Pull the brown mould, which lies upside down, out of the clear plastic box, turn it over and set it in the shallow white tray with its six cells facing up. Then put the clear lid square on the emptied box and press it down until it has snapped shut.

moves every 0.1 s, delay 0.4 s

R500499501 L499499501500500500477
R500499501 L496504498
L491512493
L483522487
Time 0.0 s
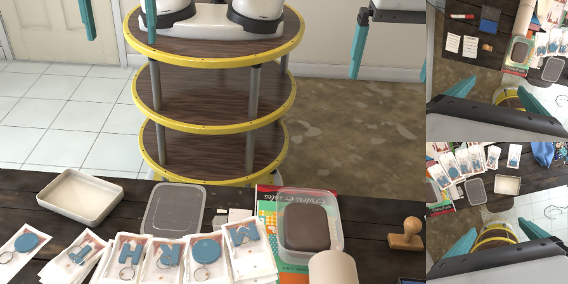C538 R457587442500600500401500511110e449488525 L577590410500600500401500511110e561502495

L477531481
L473536478
L472537478
L472537477
L472537477
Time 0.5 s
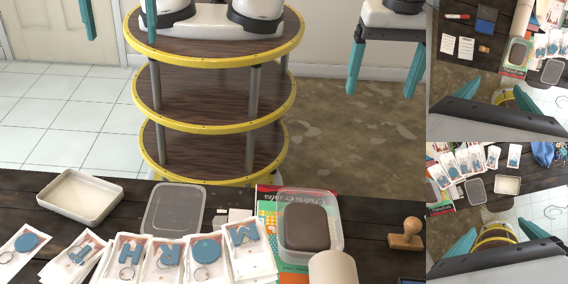C538 R457587442500600500401500511110e449488525 L572597405500600500401500511087e560505491

L472537477
L473538478
L476540480
L480543484
L487539490
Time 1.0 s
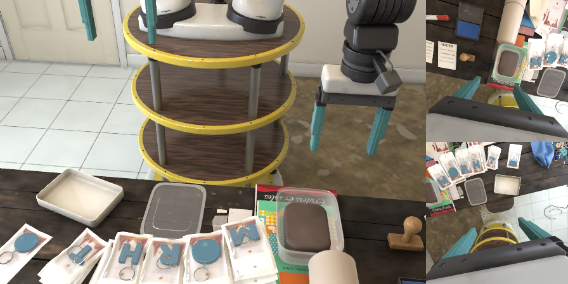C538 R457587442500600500401500511110e449488525 L557619392500600501401500511087e554518476

L495530497
L499518501
L500507502
L500500501
hold
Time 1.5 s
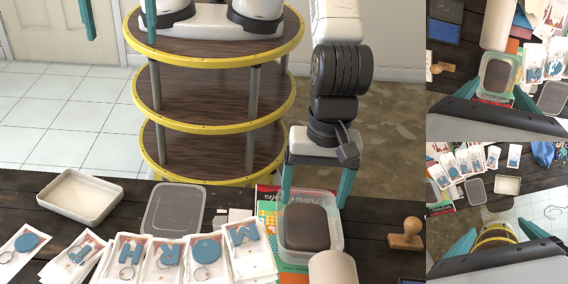C538 R457587442500600500401500511110e449488525 L546641383500600501401500511087e548535464

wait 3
L500498502
hold
hold
L500500502
L500508502
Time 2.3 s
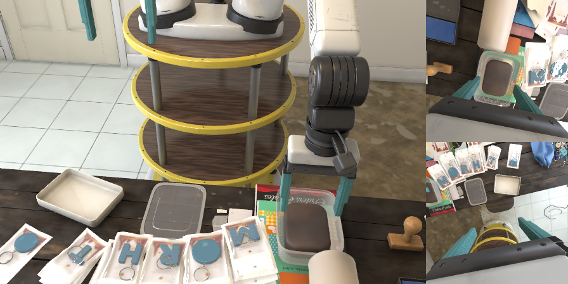C538 R457587442500600500401500511110e449488525 L546644383500600500401500511087e548537463

L500515501
L500517501
L500514501499499500500
L500513502
L500512501500500500497
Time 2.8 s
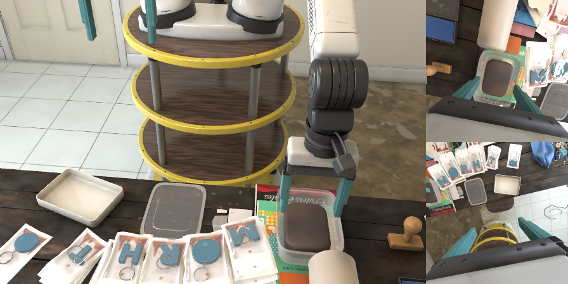C538 R457587442500600500401500511110e449488525 L546647384500600500401500511087e548538463

L500509500
L500505501
L500504501
L500505502500500500497
L500503502
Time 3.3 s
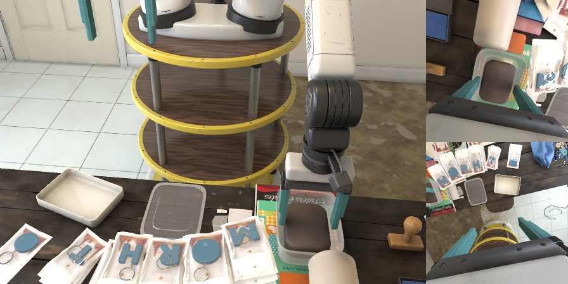C538 R457587442500600500401500511110e449488525 L546655383500600500401500510087e548542461

hold
hold
L500500501500500500492
hold
hold
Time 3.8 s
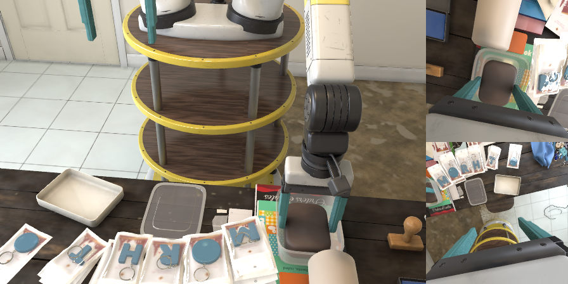C538 R457587442500600500401500511110e449488525 L547656383500600500401500511084e548544460

L500500501499500500490
hold
hold
R501503500499500497490 L500490501
R502506498499500493500 L499477501
R504509496499500489500 L499462501500500500500
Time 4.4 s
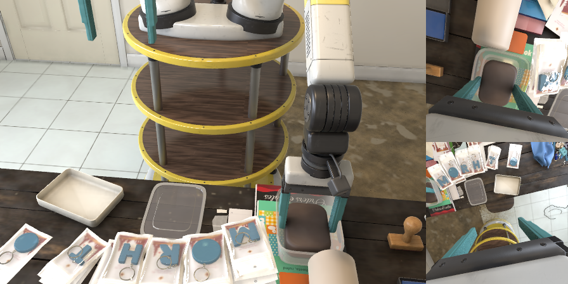C538 R457587442500600500401500511110e449488525 L547656383500600500401500511084e548543460

R505512493498500486500 L497454503501500502500
R505514492498500484500 L489458507501500507500
R506514492498500484500 L481469511502500513500
R506514492498500484500 L477483513502500516500
R506514493498500483500 L476492514502500518500
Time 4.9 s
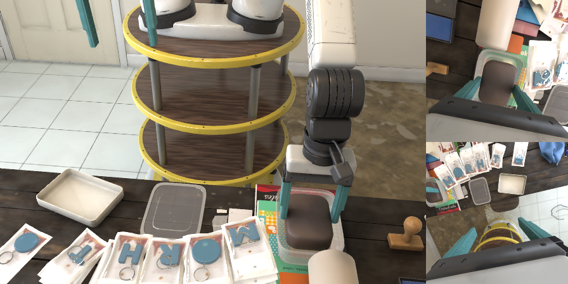C538 R458590441510600499401510511110e447489524 L546647384500600499401500510083e548538462

R506513492498500483500 L475496514502500519500
R506513492498500484500 L475496514502500518500
R506513493498500484500 L475497515502500518500
R505512493498501483500 L475496514502500518500
R505512492498501483500 L475496514502500519500
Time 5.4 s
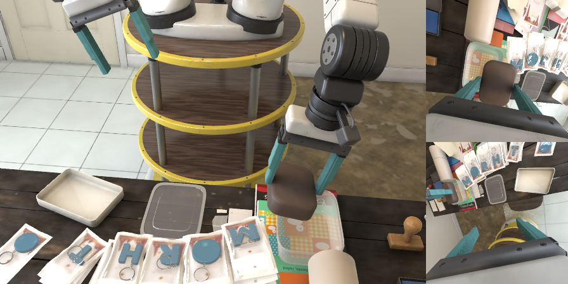C538 R461598436539592496409540510100e439494517 L536633389477597502403477510083e556530468

R505512492497500484500 L475495515502500519500
R505512493497500484500 L476495514502500518500
R505512493498500483500 L476495514502500518500
R505511492498500483500 L476495514502500518500
R505511492498500484500 L477494514502500518500
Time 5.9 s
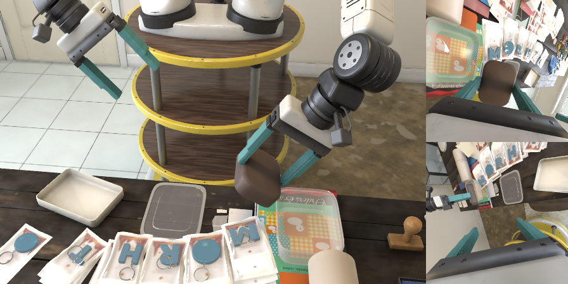C538 R464605431566575493426566509100e428503507 L522632396445583506417445509083e567532470

R504511492498500484500 L477494515502500518500
R504511493498501483500 L477493514502500518500
R503511493498501483500 L477493514502500519500
R503511493498500484500 L478493514502500519500
R504511493498500484500 L478493514502500518500
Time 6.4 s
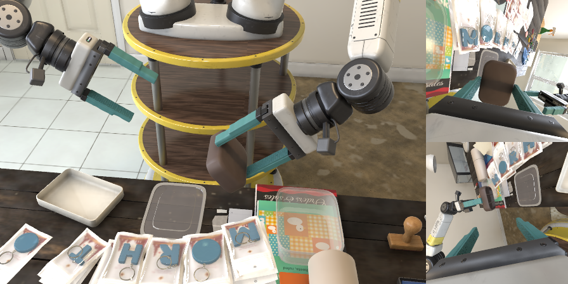C538 R467612426586550491450586505100e414519498 L509629403420560509440420506083e578540470

R504511493498500484500 L478493514501500518500
R506510492498500484500 L479493514501500518500
R509509493498500485500 L481493513502500517500
R515505495499501491500 L484495511502501513500
R517502497500501497500 L489496508501500509500
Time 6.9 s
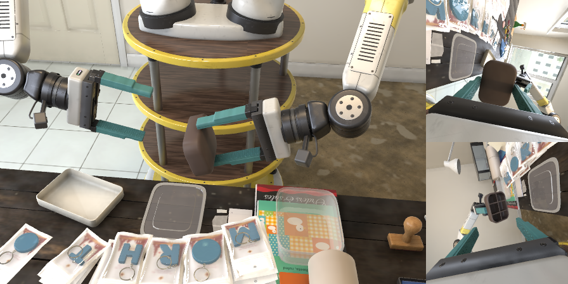C538 R469619421597521490479598502100e403541490 L496626411405529510471404503083e587553470

R512499500 L495497504500500505500
R504499501500500500500
hold
R500500501
hold
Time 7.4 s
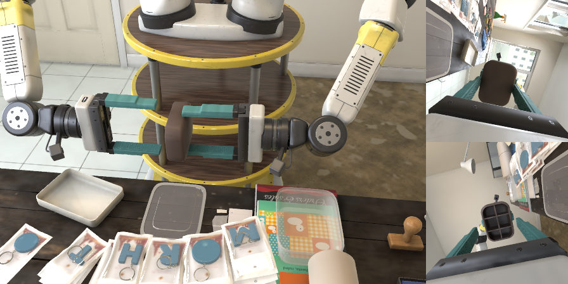C538 R475623417599500489500600500100e401558485 L486623416401502511498400500083e591568469

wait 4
R500498502
hold
hold
hold
R506499500500500500491
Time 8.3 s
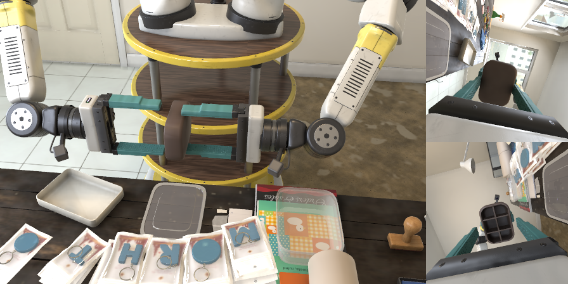C538 R476623417599500489500600500100e401558485 L486623416401501511499400500083e591568469

R512500500
R515500500
R513500500
R508499500
hold
hold
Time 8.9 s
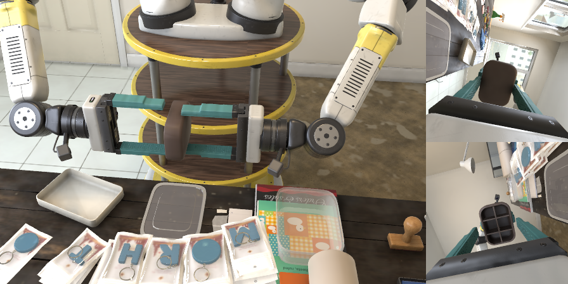C538 R479623417599500489500600500100e402557484 L486623416401501511499400500083e591568469

R500500501500500499486
hold
hold
L500499502500500501500
hold
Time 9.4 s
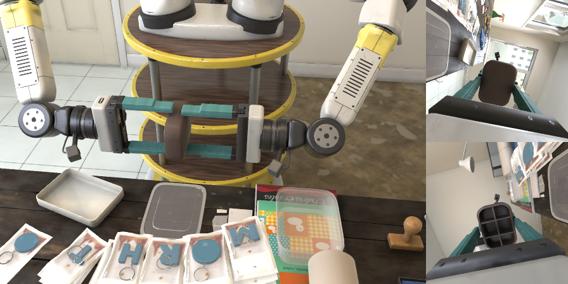C538 R482623417599500489500600500091e403557483 L486623416401501511499400500083e591568469

R500498501500500500490
L500499501
hold
hold
L500500501500500500510
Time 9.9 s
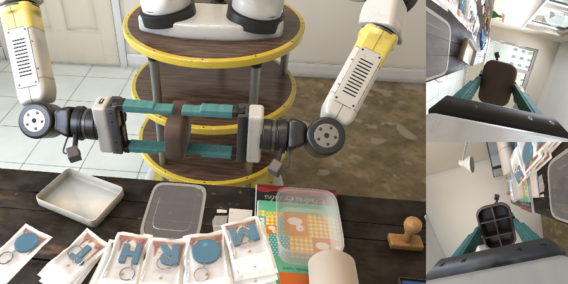C538 R482623417599500489500600500083e403558483 L486623416401501511499400500083e591568469

hold
hold
hold
R494499502 L503499501
R484500503499500500500 L508499501
R478501503498498503500 L514499500500499500460
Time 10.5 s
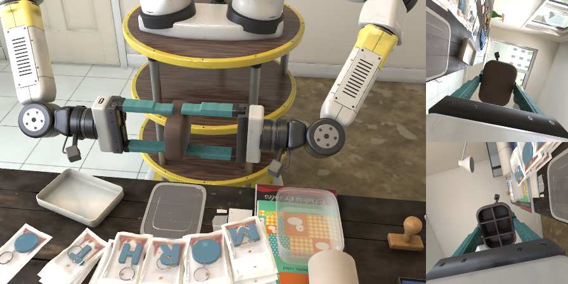C538 R482623417599500489500600500083e403557483 L486623416401500511500400500093e591569469

R479504503495494508500 L519500500500497500460
R482505502493492512500 L516502502500495500460
R485506501492491514500 L506505506500491500500
R486506500492491514500 L498506508500489500500
R487506500493491514500 L495506508499488500460
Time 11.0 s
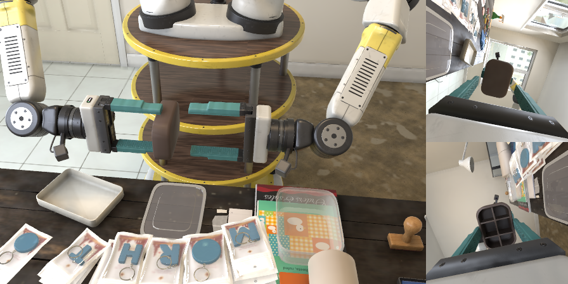C538 R475624417600503491497600498083e402558484 L491623416400500510500400500093e593568470

R486506501493491514500 L494506508499488500467
R487506501492491513500 L495507508500488500500
R486507500492492513500 L495507508500488500500
R486506499492492514500 L495506508500488500500
R486505500492491514500 L495506509500489500500
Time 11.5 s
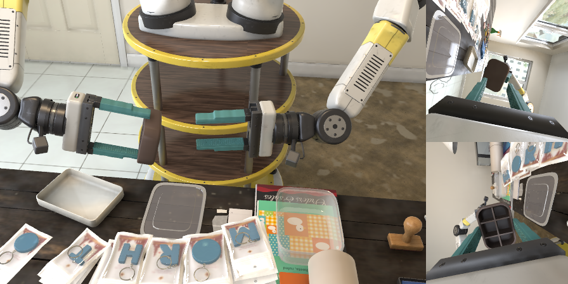C538 R467627417595529506473594481083e407553482 L492626419400500491500400501053e602569477

R485506500493491514500 L496506509500489500500
R485507499493491513500 L496507508500488500500
R485506500492491513500 L496507508500488500500
R486505500493492512500 L496506508500489500500
R488504500494494511500 L497504507500491500500
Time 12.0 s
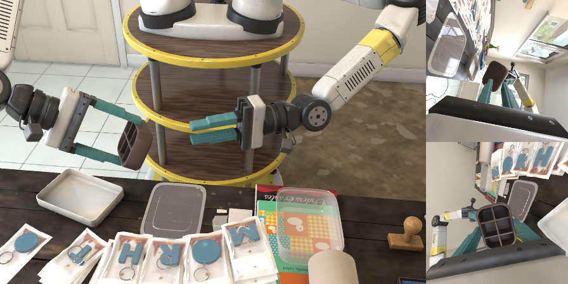C538 R459631417583554515454580461083e413547480 L489630423405500469500400500024e613580487

R490503499495495509500 L496505507500493500500
R491503500496495508500 L496504507500494500500
R492502500496495507500 L497503506500495499500e480552532
R493501500496496506500 L499502504500495499500e488524515
R493502500497497506500 L499504503500494500500e494512508
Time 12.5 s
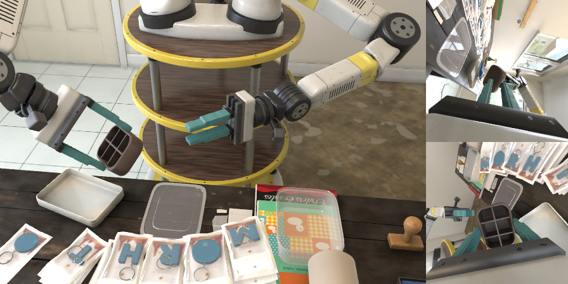C538 R451635416565573518445562445083e419541480 L487634427413500450500400500024e619615507

R493502500497497506500 L498503504500495500500e495508504
R493502500496496506500 L498503504500495500500e497505503
R492502499496495507500 L498504505500494500500e498503501
R490502499496495508500 L498504505500493500500e498502499
R490502499495495508500 L498506505500492500500e497502499
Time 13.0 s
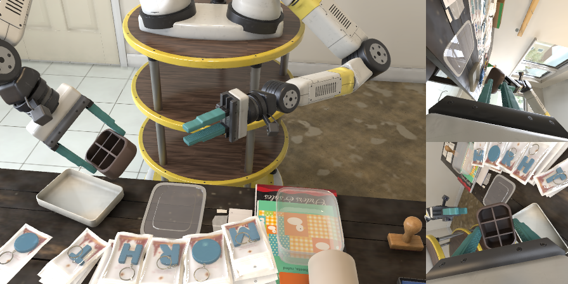C538 R447637415554582517442551436083e422537480 L486636429419501442499400500024e611639523

R488503499494493510500 L497514507499491500500e496504499
R485504498493492513500 L497522507499491500500e495505497
R484504498493491514500 L498527506500493501500e495504496
R483503498492491514500 L499531504500496501500e496502495
R483503497492491514500 L499533502e497501494
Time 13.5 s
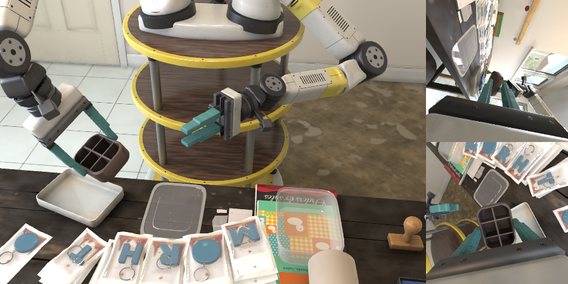C538 R442638414540591515443537427083e425533481 L485640431427501431499400500024e610642524

R483505497493492514500 L499533501e497501493
R486514497493492512500 L500531501e497500492
R488523498494493510500 L500527501e497500492
R493526500497496506500 L500520501e497499492
R499522500499499502500 L500513500e498499494
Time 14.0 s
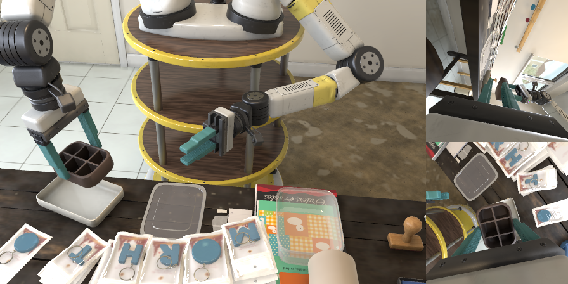C538 R433641412513599505450511414083e432526483 L484656433433500425501400500024e608644523

R499512501 L500507501
R499503501 L500501501
hold
hold
hold
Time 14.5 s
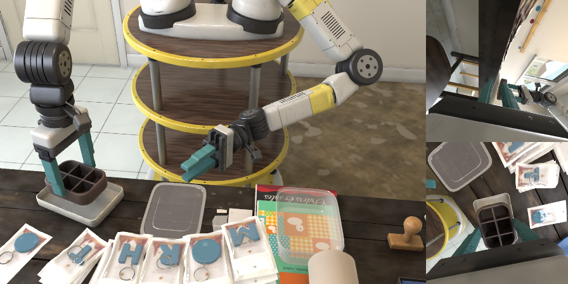C538 R429653411500600499457500410083e436528480 L484668433433500425500400500024e606644520

hold
hold
hold
L500500500
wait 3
R500506501
R500512502500500501500
R499514502
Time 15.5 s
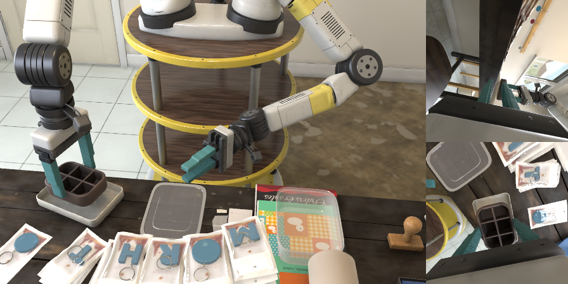C538 R429653411501600499456500410083e436528479 L484668433433500425500400500024e606644520

R500512501500499501500
R500510501e504508494
R500507501500500500510e503506495
hold
hold
R500500501
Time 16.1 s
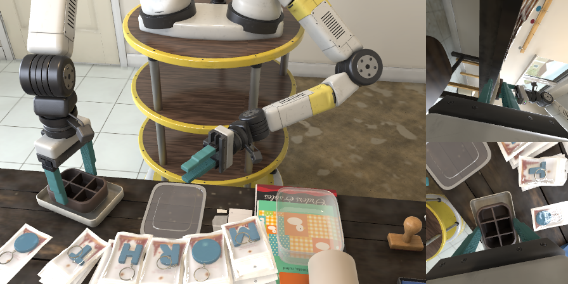C538 R428659412499600500457499410083e437532477 L484668433433500425500400500024e606644520

hold
hold
hold
R500489501
R502479501499500500463
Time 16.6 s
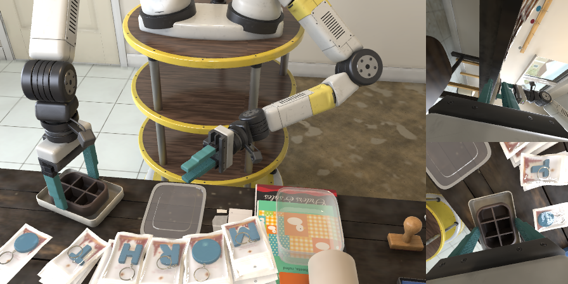C538 R428661412499600500457499410093e437533476 L484668433433500425500400500024e606644520

R513475499499502500500
R525478496500505500500
R538487493501508500500
R546496491500510499500
R549501491500510499500
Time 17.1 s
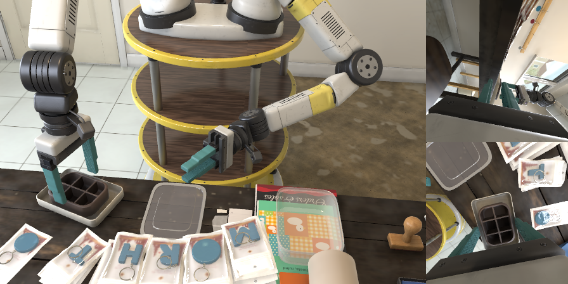C538 R429656412499600499457498410093e438530478 L484668433433500425500400500024e606644520

R549501491500510500500
R549501491500510500500
R549501491500510499500
R548502491500509499500 L499499501
R544504492500508500500
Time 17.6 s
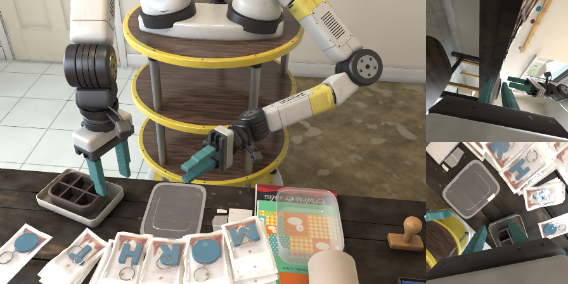C538 R452652407500600499442499418056e451528477 L484668433433500425500400500024e606644520

R529509495500506500500
R513514498499503500500
R503510500
hold
R500499501500500499500
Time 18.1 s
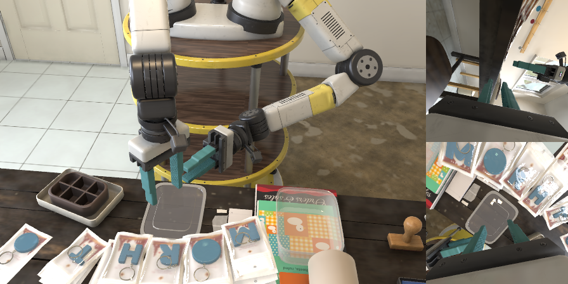C538 R478653402500600500429500430056e468533473 L484668433433500425500400500024e606644520

hold
R499500501
hold
hold
hold
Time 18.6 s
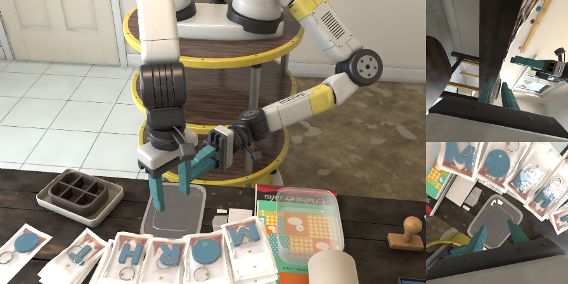C538 R480657401500600500428500431056e470536472 L484668433433500425500400500024e606644520

hold
hold
R498499501
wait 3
R500508501
R500517501
R500521501
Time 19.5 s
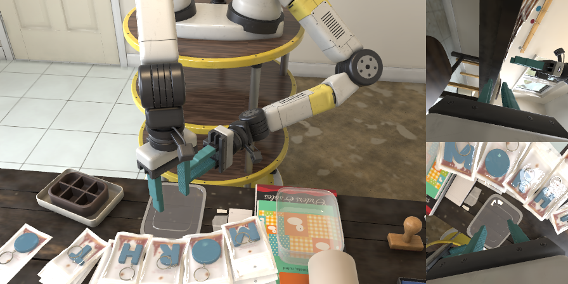C538 R480657401500600500428500431056e470536472 L484668433433500425500400500024e606644520

R499519501
R499515501
R500510502
R501505506
R501501512
R501501517
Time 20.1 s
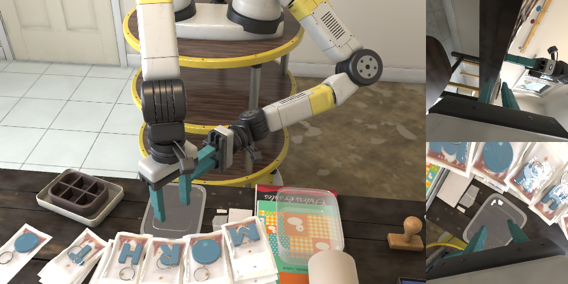C538 R480666401500600500428500431056e470541469 L484668433433500425500400500024e606644520

R501502518e507493504
R501502517e507494504
R501502516e503495503
R500502511e501498501
Re501502499
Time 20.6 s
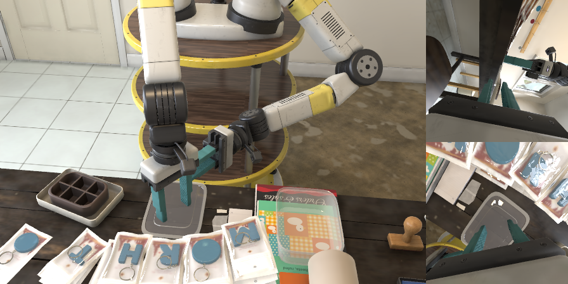C538 R481668405500600499428500431056e470540470 L484668433433500425500400500024e606644520

hold
hold
hold
R500490502 L497499498500499499494e498497490
R498478502500500500534 L494499495e496495483
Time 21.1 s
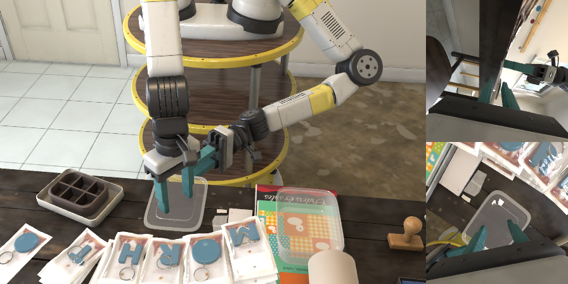C538 R481668410500600499428500431056e472537472 L484668433433500425500400500024e606644520

R487467499 L493499494e495495482
R474462499 L493499495e495495484
R463465498 L495499497e497497489
R457470497 L498499500500500500494e498499496
R454473497
R455475498 L500499501500500500496
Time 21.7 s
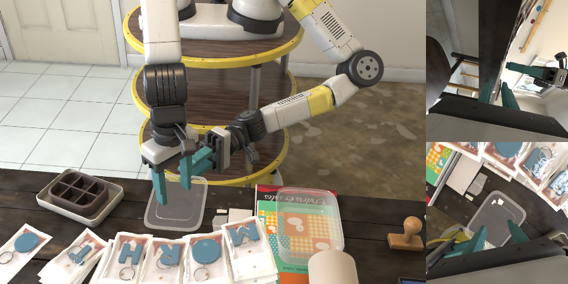C538 R479660410500600499428500431056e470531475 L482668431434500425500400500024e605642514

R464480498
R475486498 L500499501500500500497
R487493500
L499500501
R499499501
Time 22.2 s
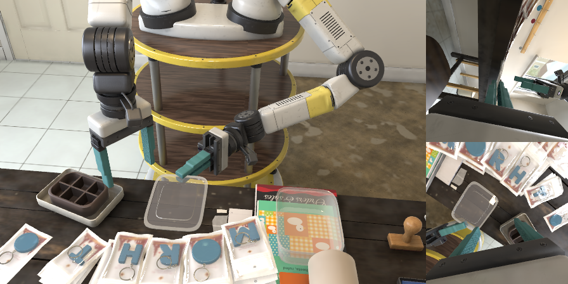C538 R456643408500600499428500431090e456522480 L481668430434500425500400500006e604641512

hold
hold
hold
hold
hold
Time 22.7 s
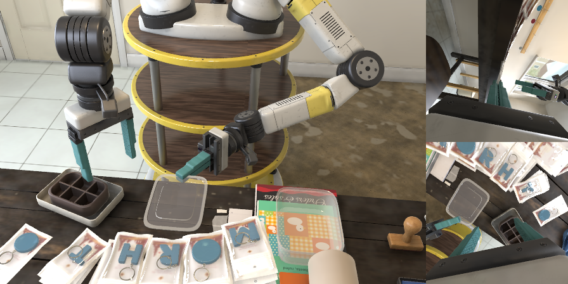C538 R449640408500600500428500431090e453521481 L481668430434500425500400500001e604641512

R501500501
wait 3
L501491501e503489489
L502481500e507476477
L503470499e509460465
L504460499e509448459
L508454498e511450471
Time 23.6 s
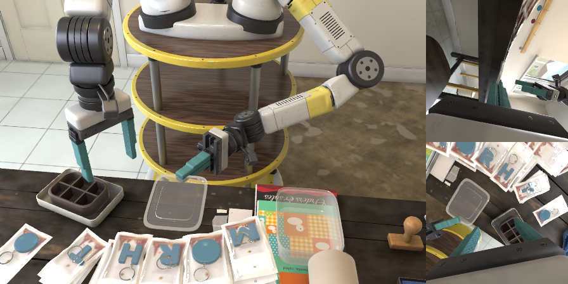C538 R450640408500600500428500431090e453521481 L481668430434500425500400500001e604641512

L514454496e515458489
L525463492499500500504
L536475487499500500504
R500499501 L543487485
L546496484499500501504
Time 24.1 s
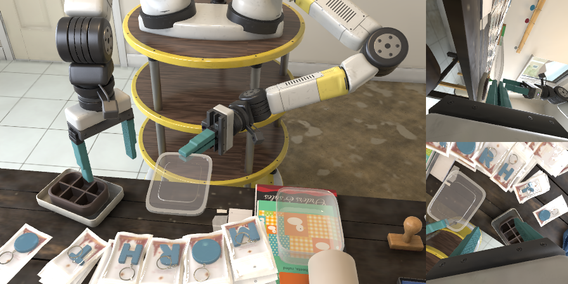C538 R450640408500600500428500431090e453521481 L485648429434501425499400499003e610619496

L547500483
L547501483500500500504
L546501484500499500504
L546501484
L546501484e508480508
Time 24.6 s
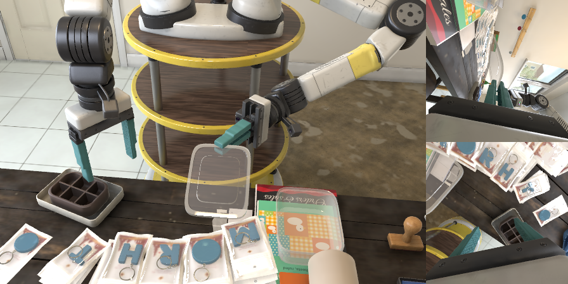C538 R450640408500600500428500431090e453521481 L507639421434500425500400500007e623605507

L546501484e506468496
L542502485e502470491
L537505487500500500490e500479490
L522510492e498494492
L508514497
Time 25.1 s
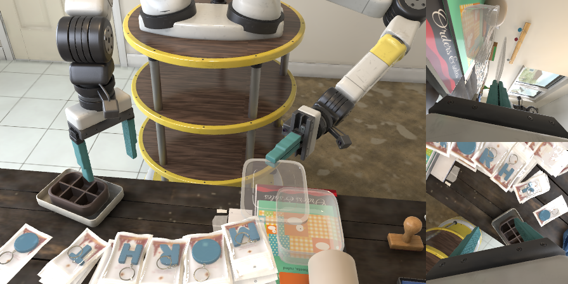C538 R450640408500600500428500431090e453521481 L533640411435500424500400500001e630600520

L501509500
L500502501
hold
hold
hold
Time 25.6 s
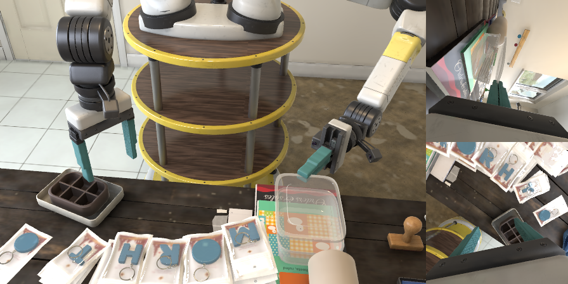C538 R450640408500600500428500431090e453521481 L547646406434500425500400500000e630592517

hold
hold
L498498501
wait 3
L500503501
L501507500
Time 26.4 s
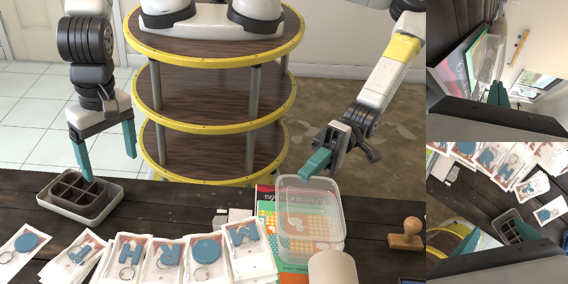C538 R450640408500600500428500431090e453521481 L547646406434500424500400500000e630592517

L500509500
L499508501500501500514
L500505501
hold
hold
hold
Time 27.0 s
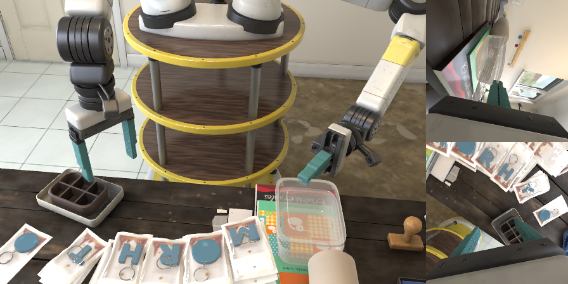C538 R450640408500600500428500431090e453521481 L547648406434500424500400500000e629594516

hold
L499499503
L500499512
L502499519501499499500e506499516
L503499515506497496500e507492517
L503499507512496494500e507484514
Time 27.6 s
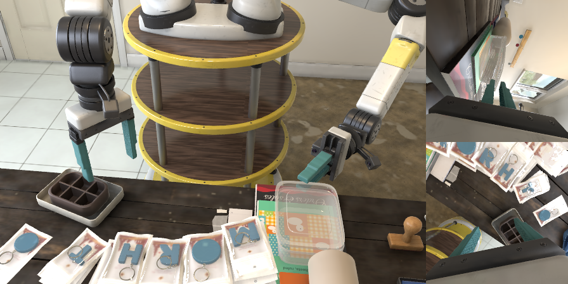C538 R450640408500600500428500431090e453521481 L547650406434500425500400500014e629594515

L502499503516495493500e506484512
L502499502516495493500e504482507
L501499504516495493500e498461489
L499500504516495494500e490437469
L500500503516495493500e479426459
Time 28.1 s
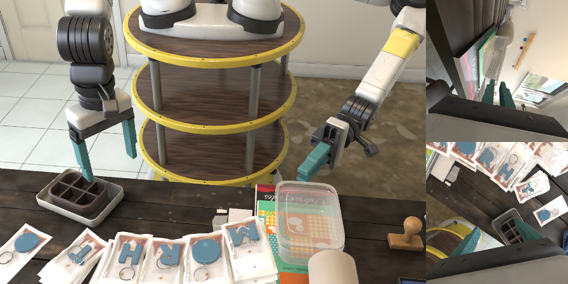C538 R450640408500600500428500431090e453521481 L548650412437511423495401490014e632591523

L502500501516495493500e470426459
L501500501516494493500e463432462
L500499502517494492500
L500499502517494492500
L500499502517494492500
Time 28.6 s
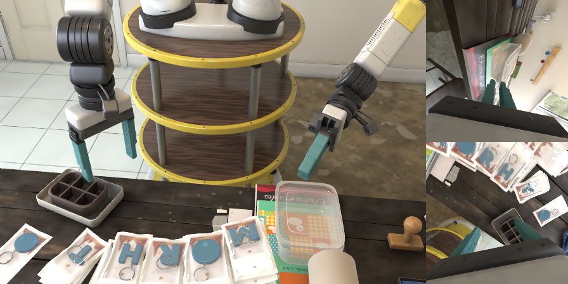C538 R450640408500600500428500431090e453521481 L549650413448542426485410460014e629565515

L500500503517494492500
L500500502517494493500
L500499501516494493500
L500499502517495492500
L500499502517495492500
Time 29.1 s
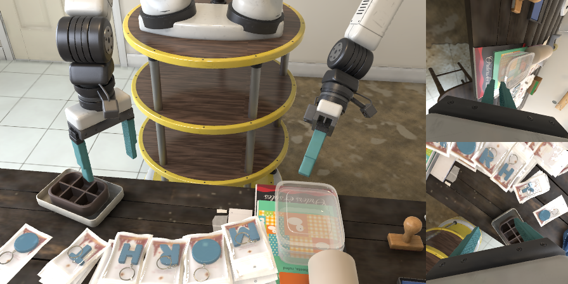C538 R450640408500600500428500431090e453521481 L550651414463570439480430432014e606532498

L499499501517494492500
L500500501517494492500
L500500501516495492500
L500500502516495492500
L500500502516495492500
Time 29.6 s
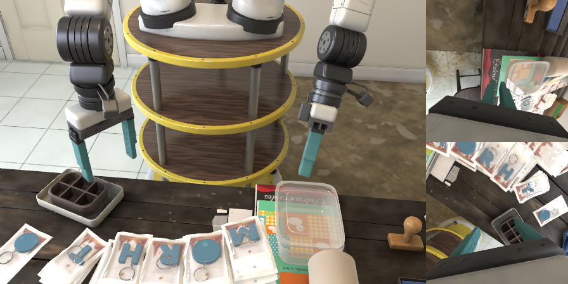C538 R450640408500600499428500431090e453521481 L550651414479590461481457412014e578516488

L500500501514495493500
L500500501510497495500
L500499501505498497500
L500499502502499499500
hold
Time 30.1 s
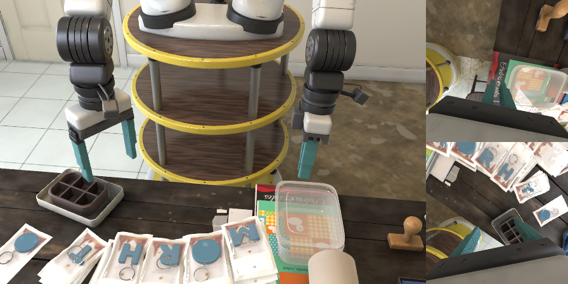C538 R450640408500600499428500431090e453521481 L550651414495599490487489401014e555515479

L500500501
hold
hold
hold
hold
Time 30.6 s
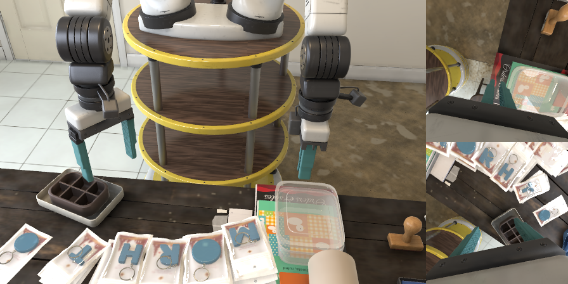C538 R450640408500600500428500431090e453521481 L550651414500600500490500400014e550518475

hold
L501500501
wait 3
L499499498
L499499494
L499499492
L499499491500501500500e503509494
L498499492
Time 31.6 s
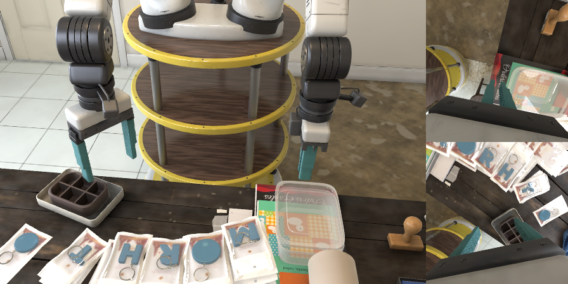C538 R450640408500600500428500431090e453521481 L550651414500600500490500400014e550518475

L499499493
L498499496
hold
hold
L500499501
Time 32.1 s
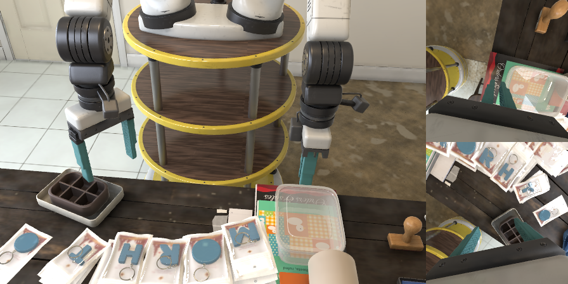C538 R450640408500600500428500431090e453521481 L549651409500600500489500401014e551521473

hold
hold
L500492505
L500486505
L499485484
L496488461
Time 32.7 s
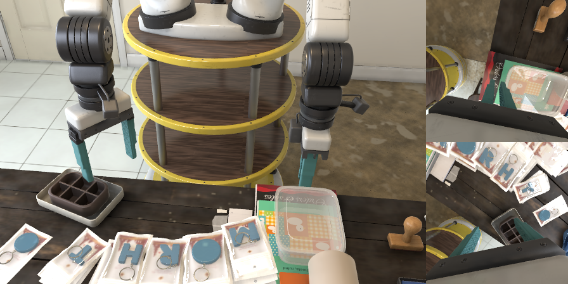C538 R450640408500600500428500431090e453521481 L549651408500600500489500401014e550521473

L494493451
L495498451
L497503463
L498507477
L499509489
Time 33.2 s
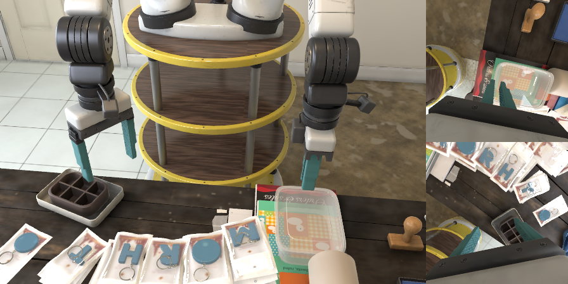C538 R450640408500600499428500431090e453521481 L548645398500600500489500401014e549523471

L500512498
L500513502
L500514503
L500516503
L500521504
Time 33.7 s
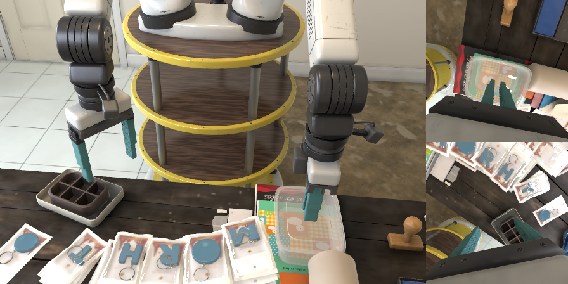C538 R450640408500600499428500431090e453521481 L547648383500600500489500401014e547539462

L500523504
L500525505
L500526505
hold
hold
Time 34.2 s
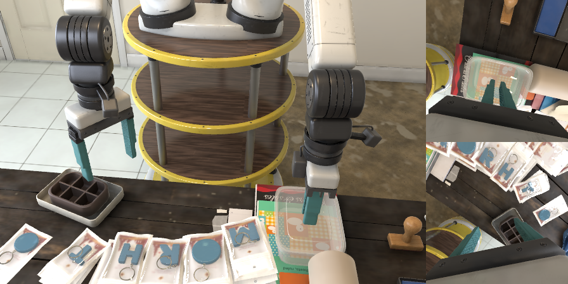C538 R450640408500600499428500431090e453521481 L547650383500600499489499401014e547540461

L500510503
L500493502501500500540
L500475505500500500540
L501457508499500500540e505474513
L501453514499500500540
L502459517500500500540
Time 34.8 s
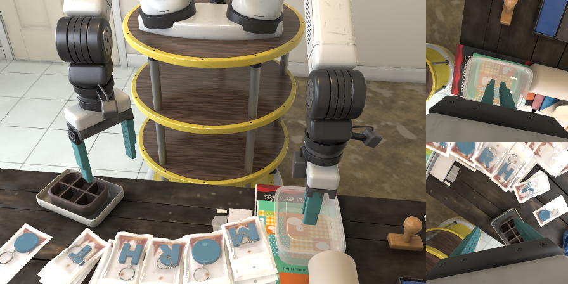C538 R450640407500600500428500431090e453522480 L547650383500600500489500401014e547541461

L501469515500500500540
L501479511501500500536
L500489506
hold
hold
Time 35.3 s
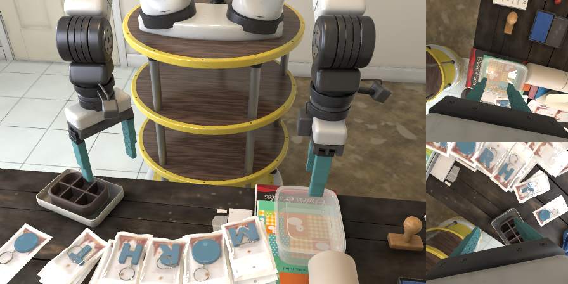C538 R450640408500600500428500431090e453521481 L547630389500600499489499401054e548526469

L500499501
hold
hold
hold
hold
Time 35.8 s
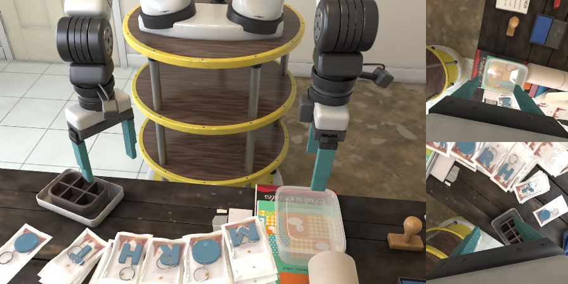C538 R450640408500600500428500431090e453521481 L547626391500600500489501401090e548522472

hold
hold
hold
hold
hold
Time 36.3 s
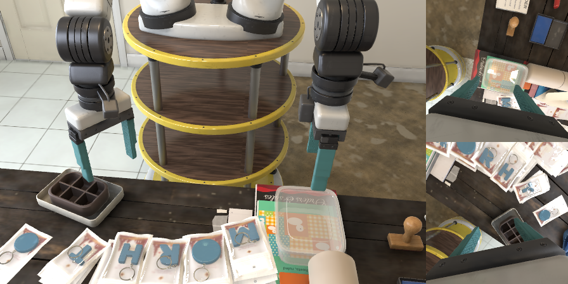C538 R450640408500600500428500431090e453521481 L548626391500600500489501401090e548522472

done
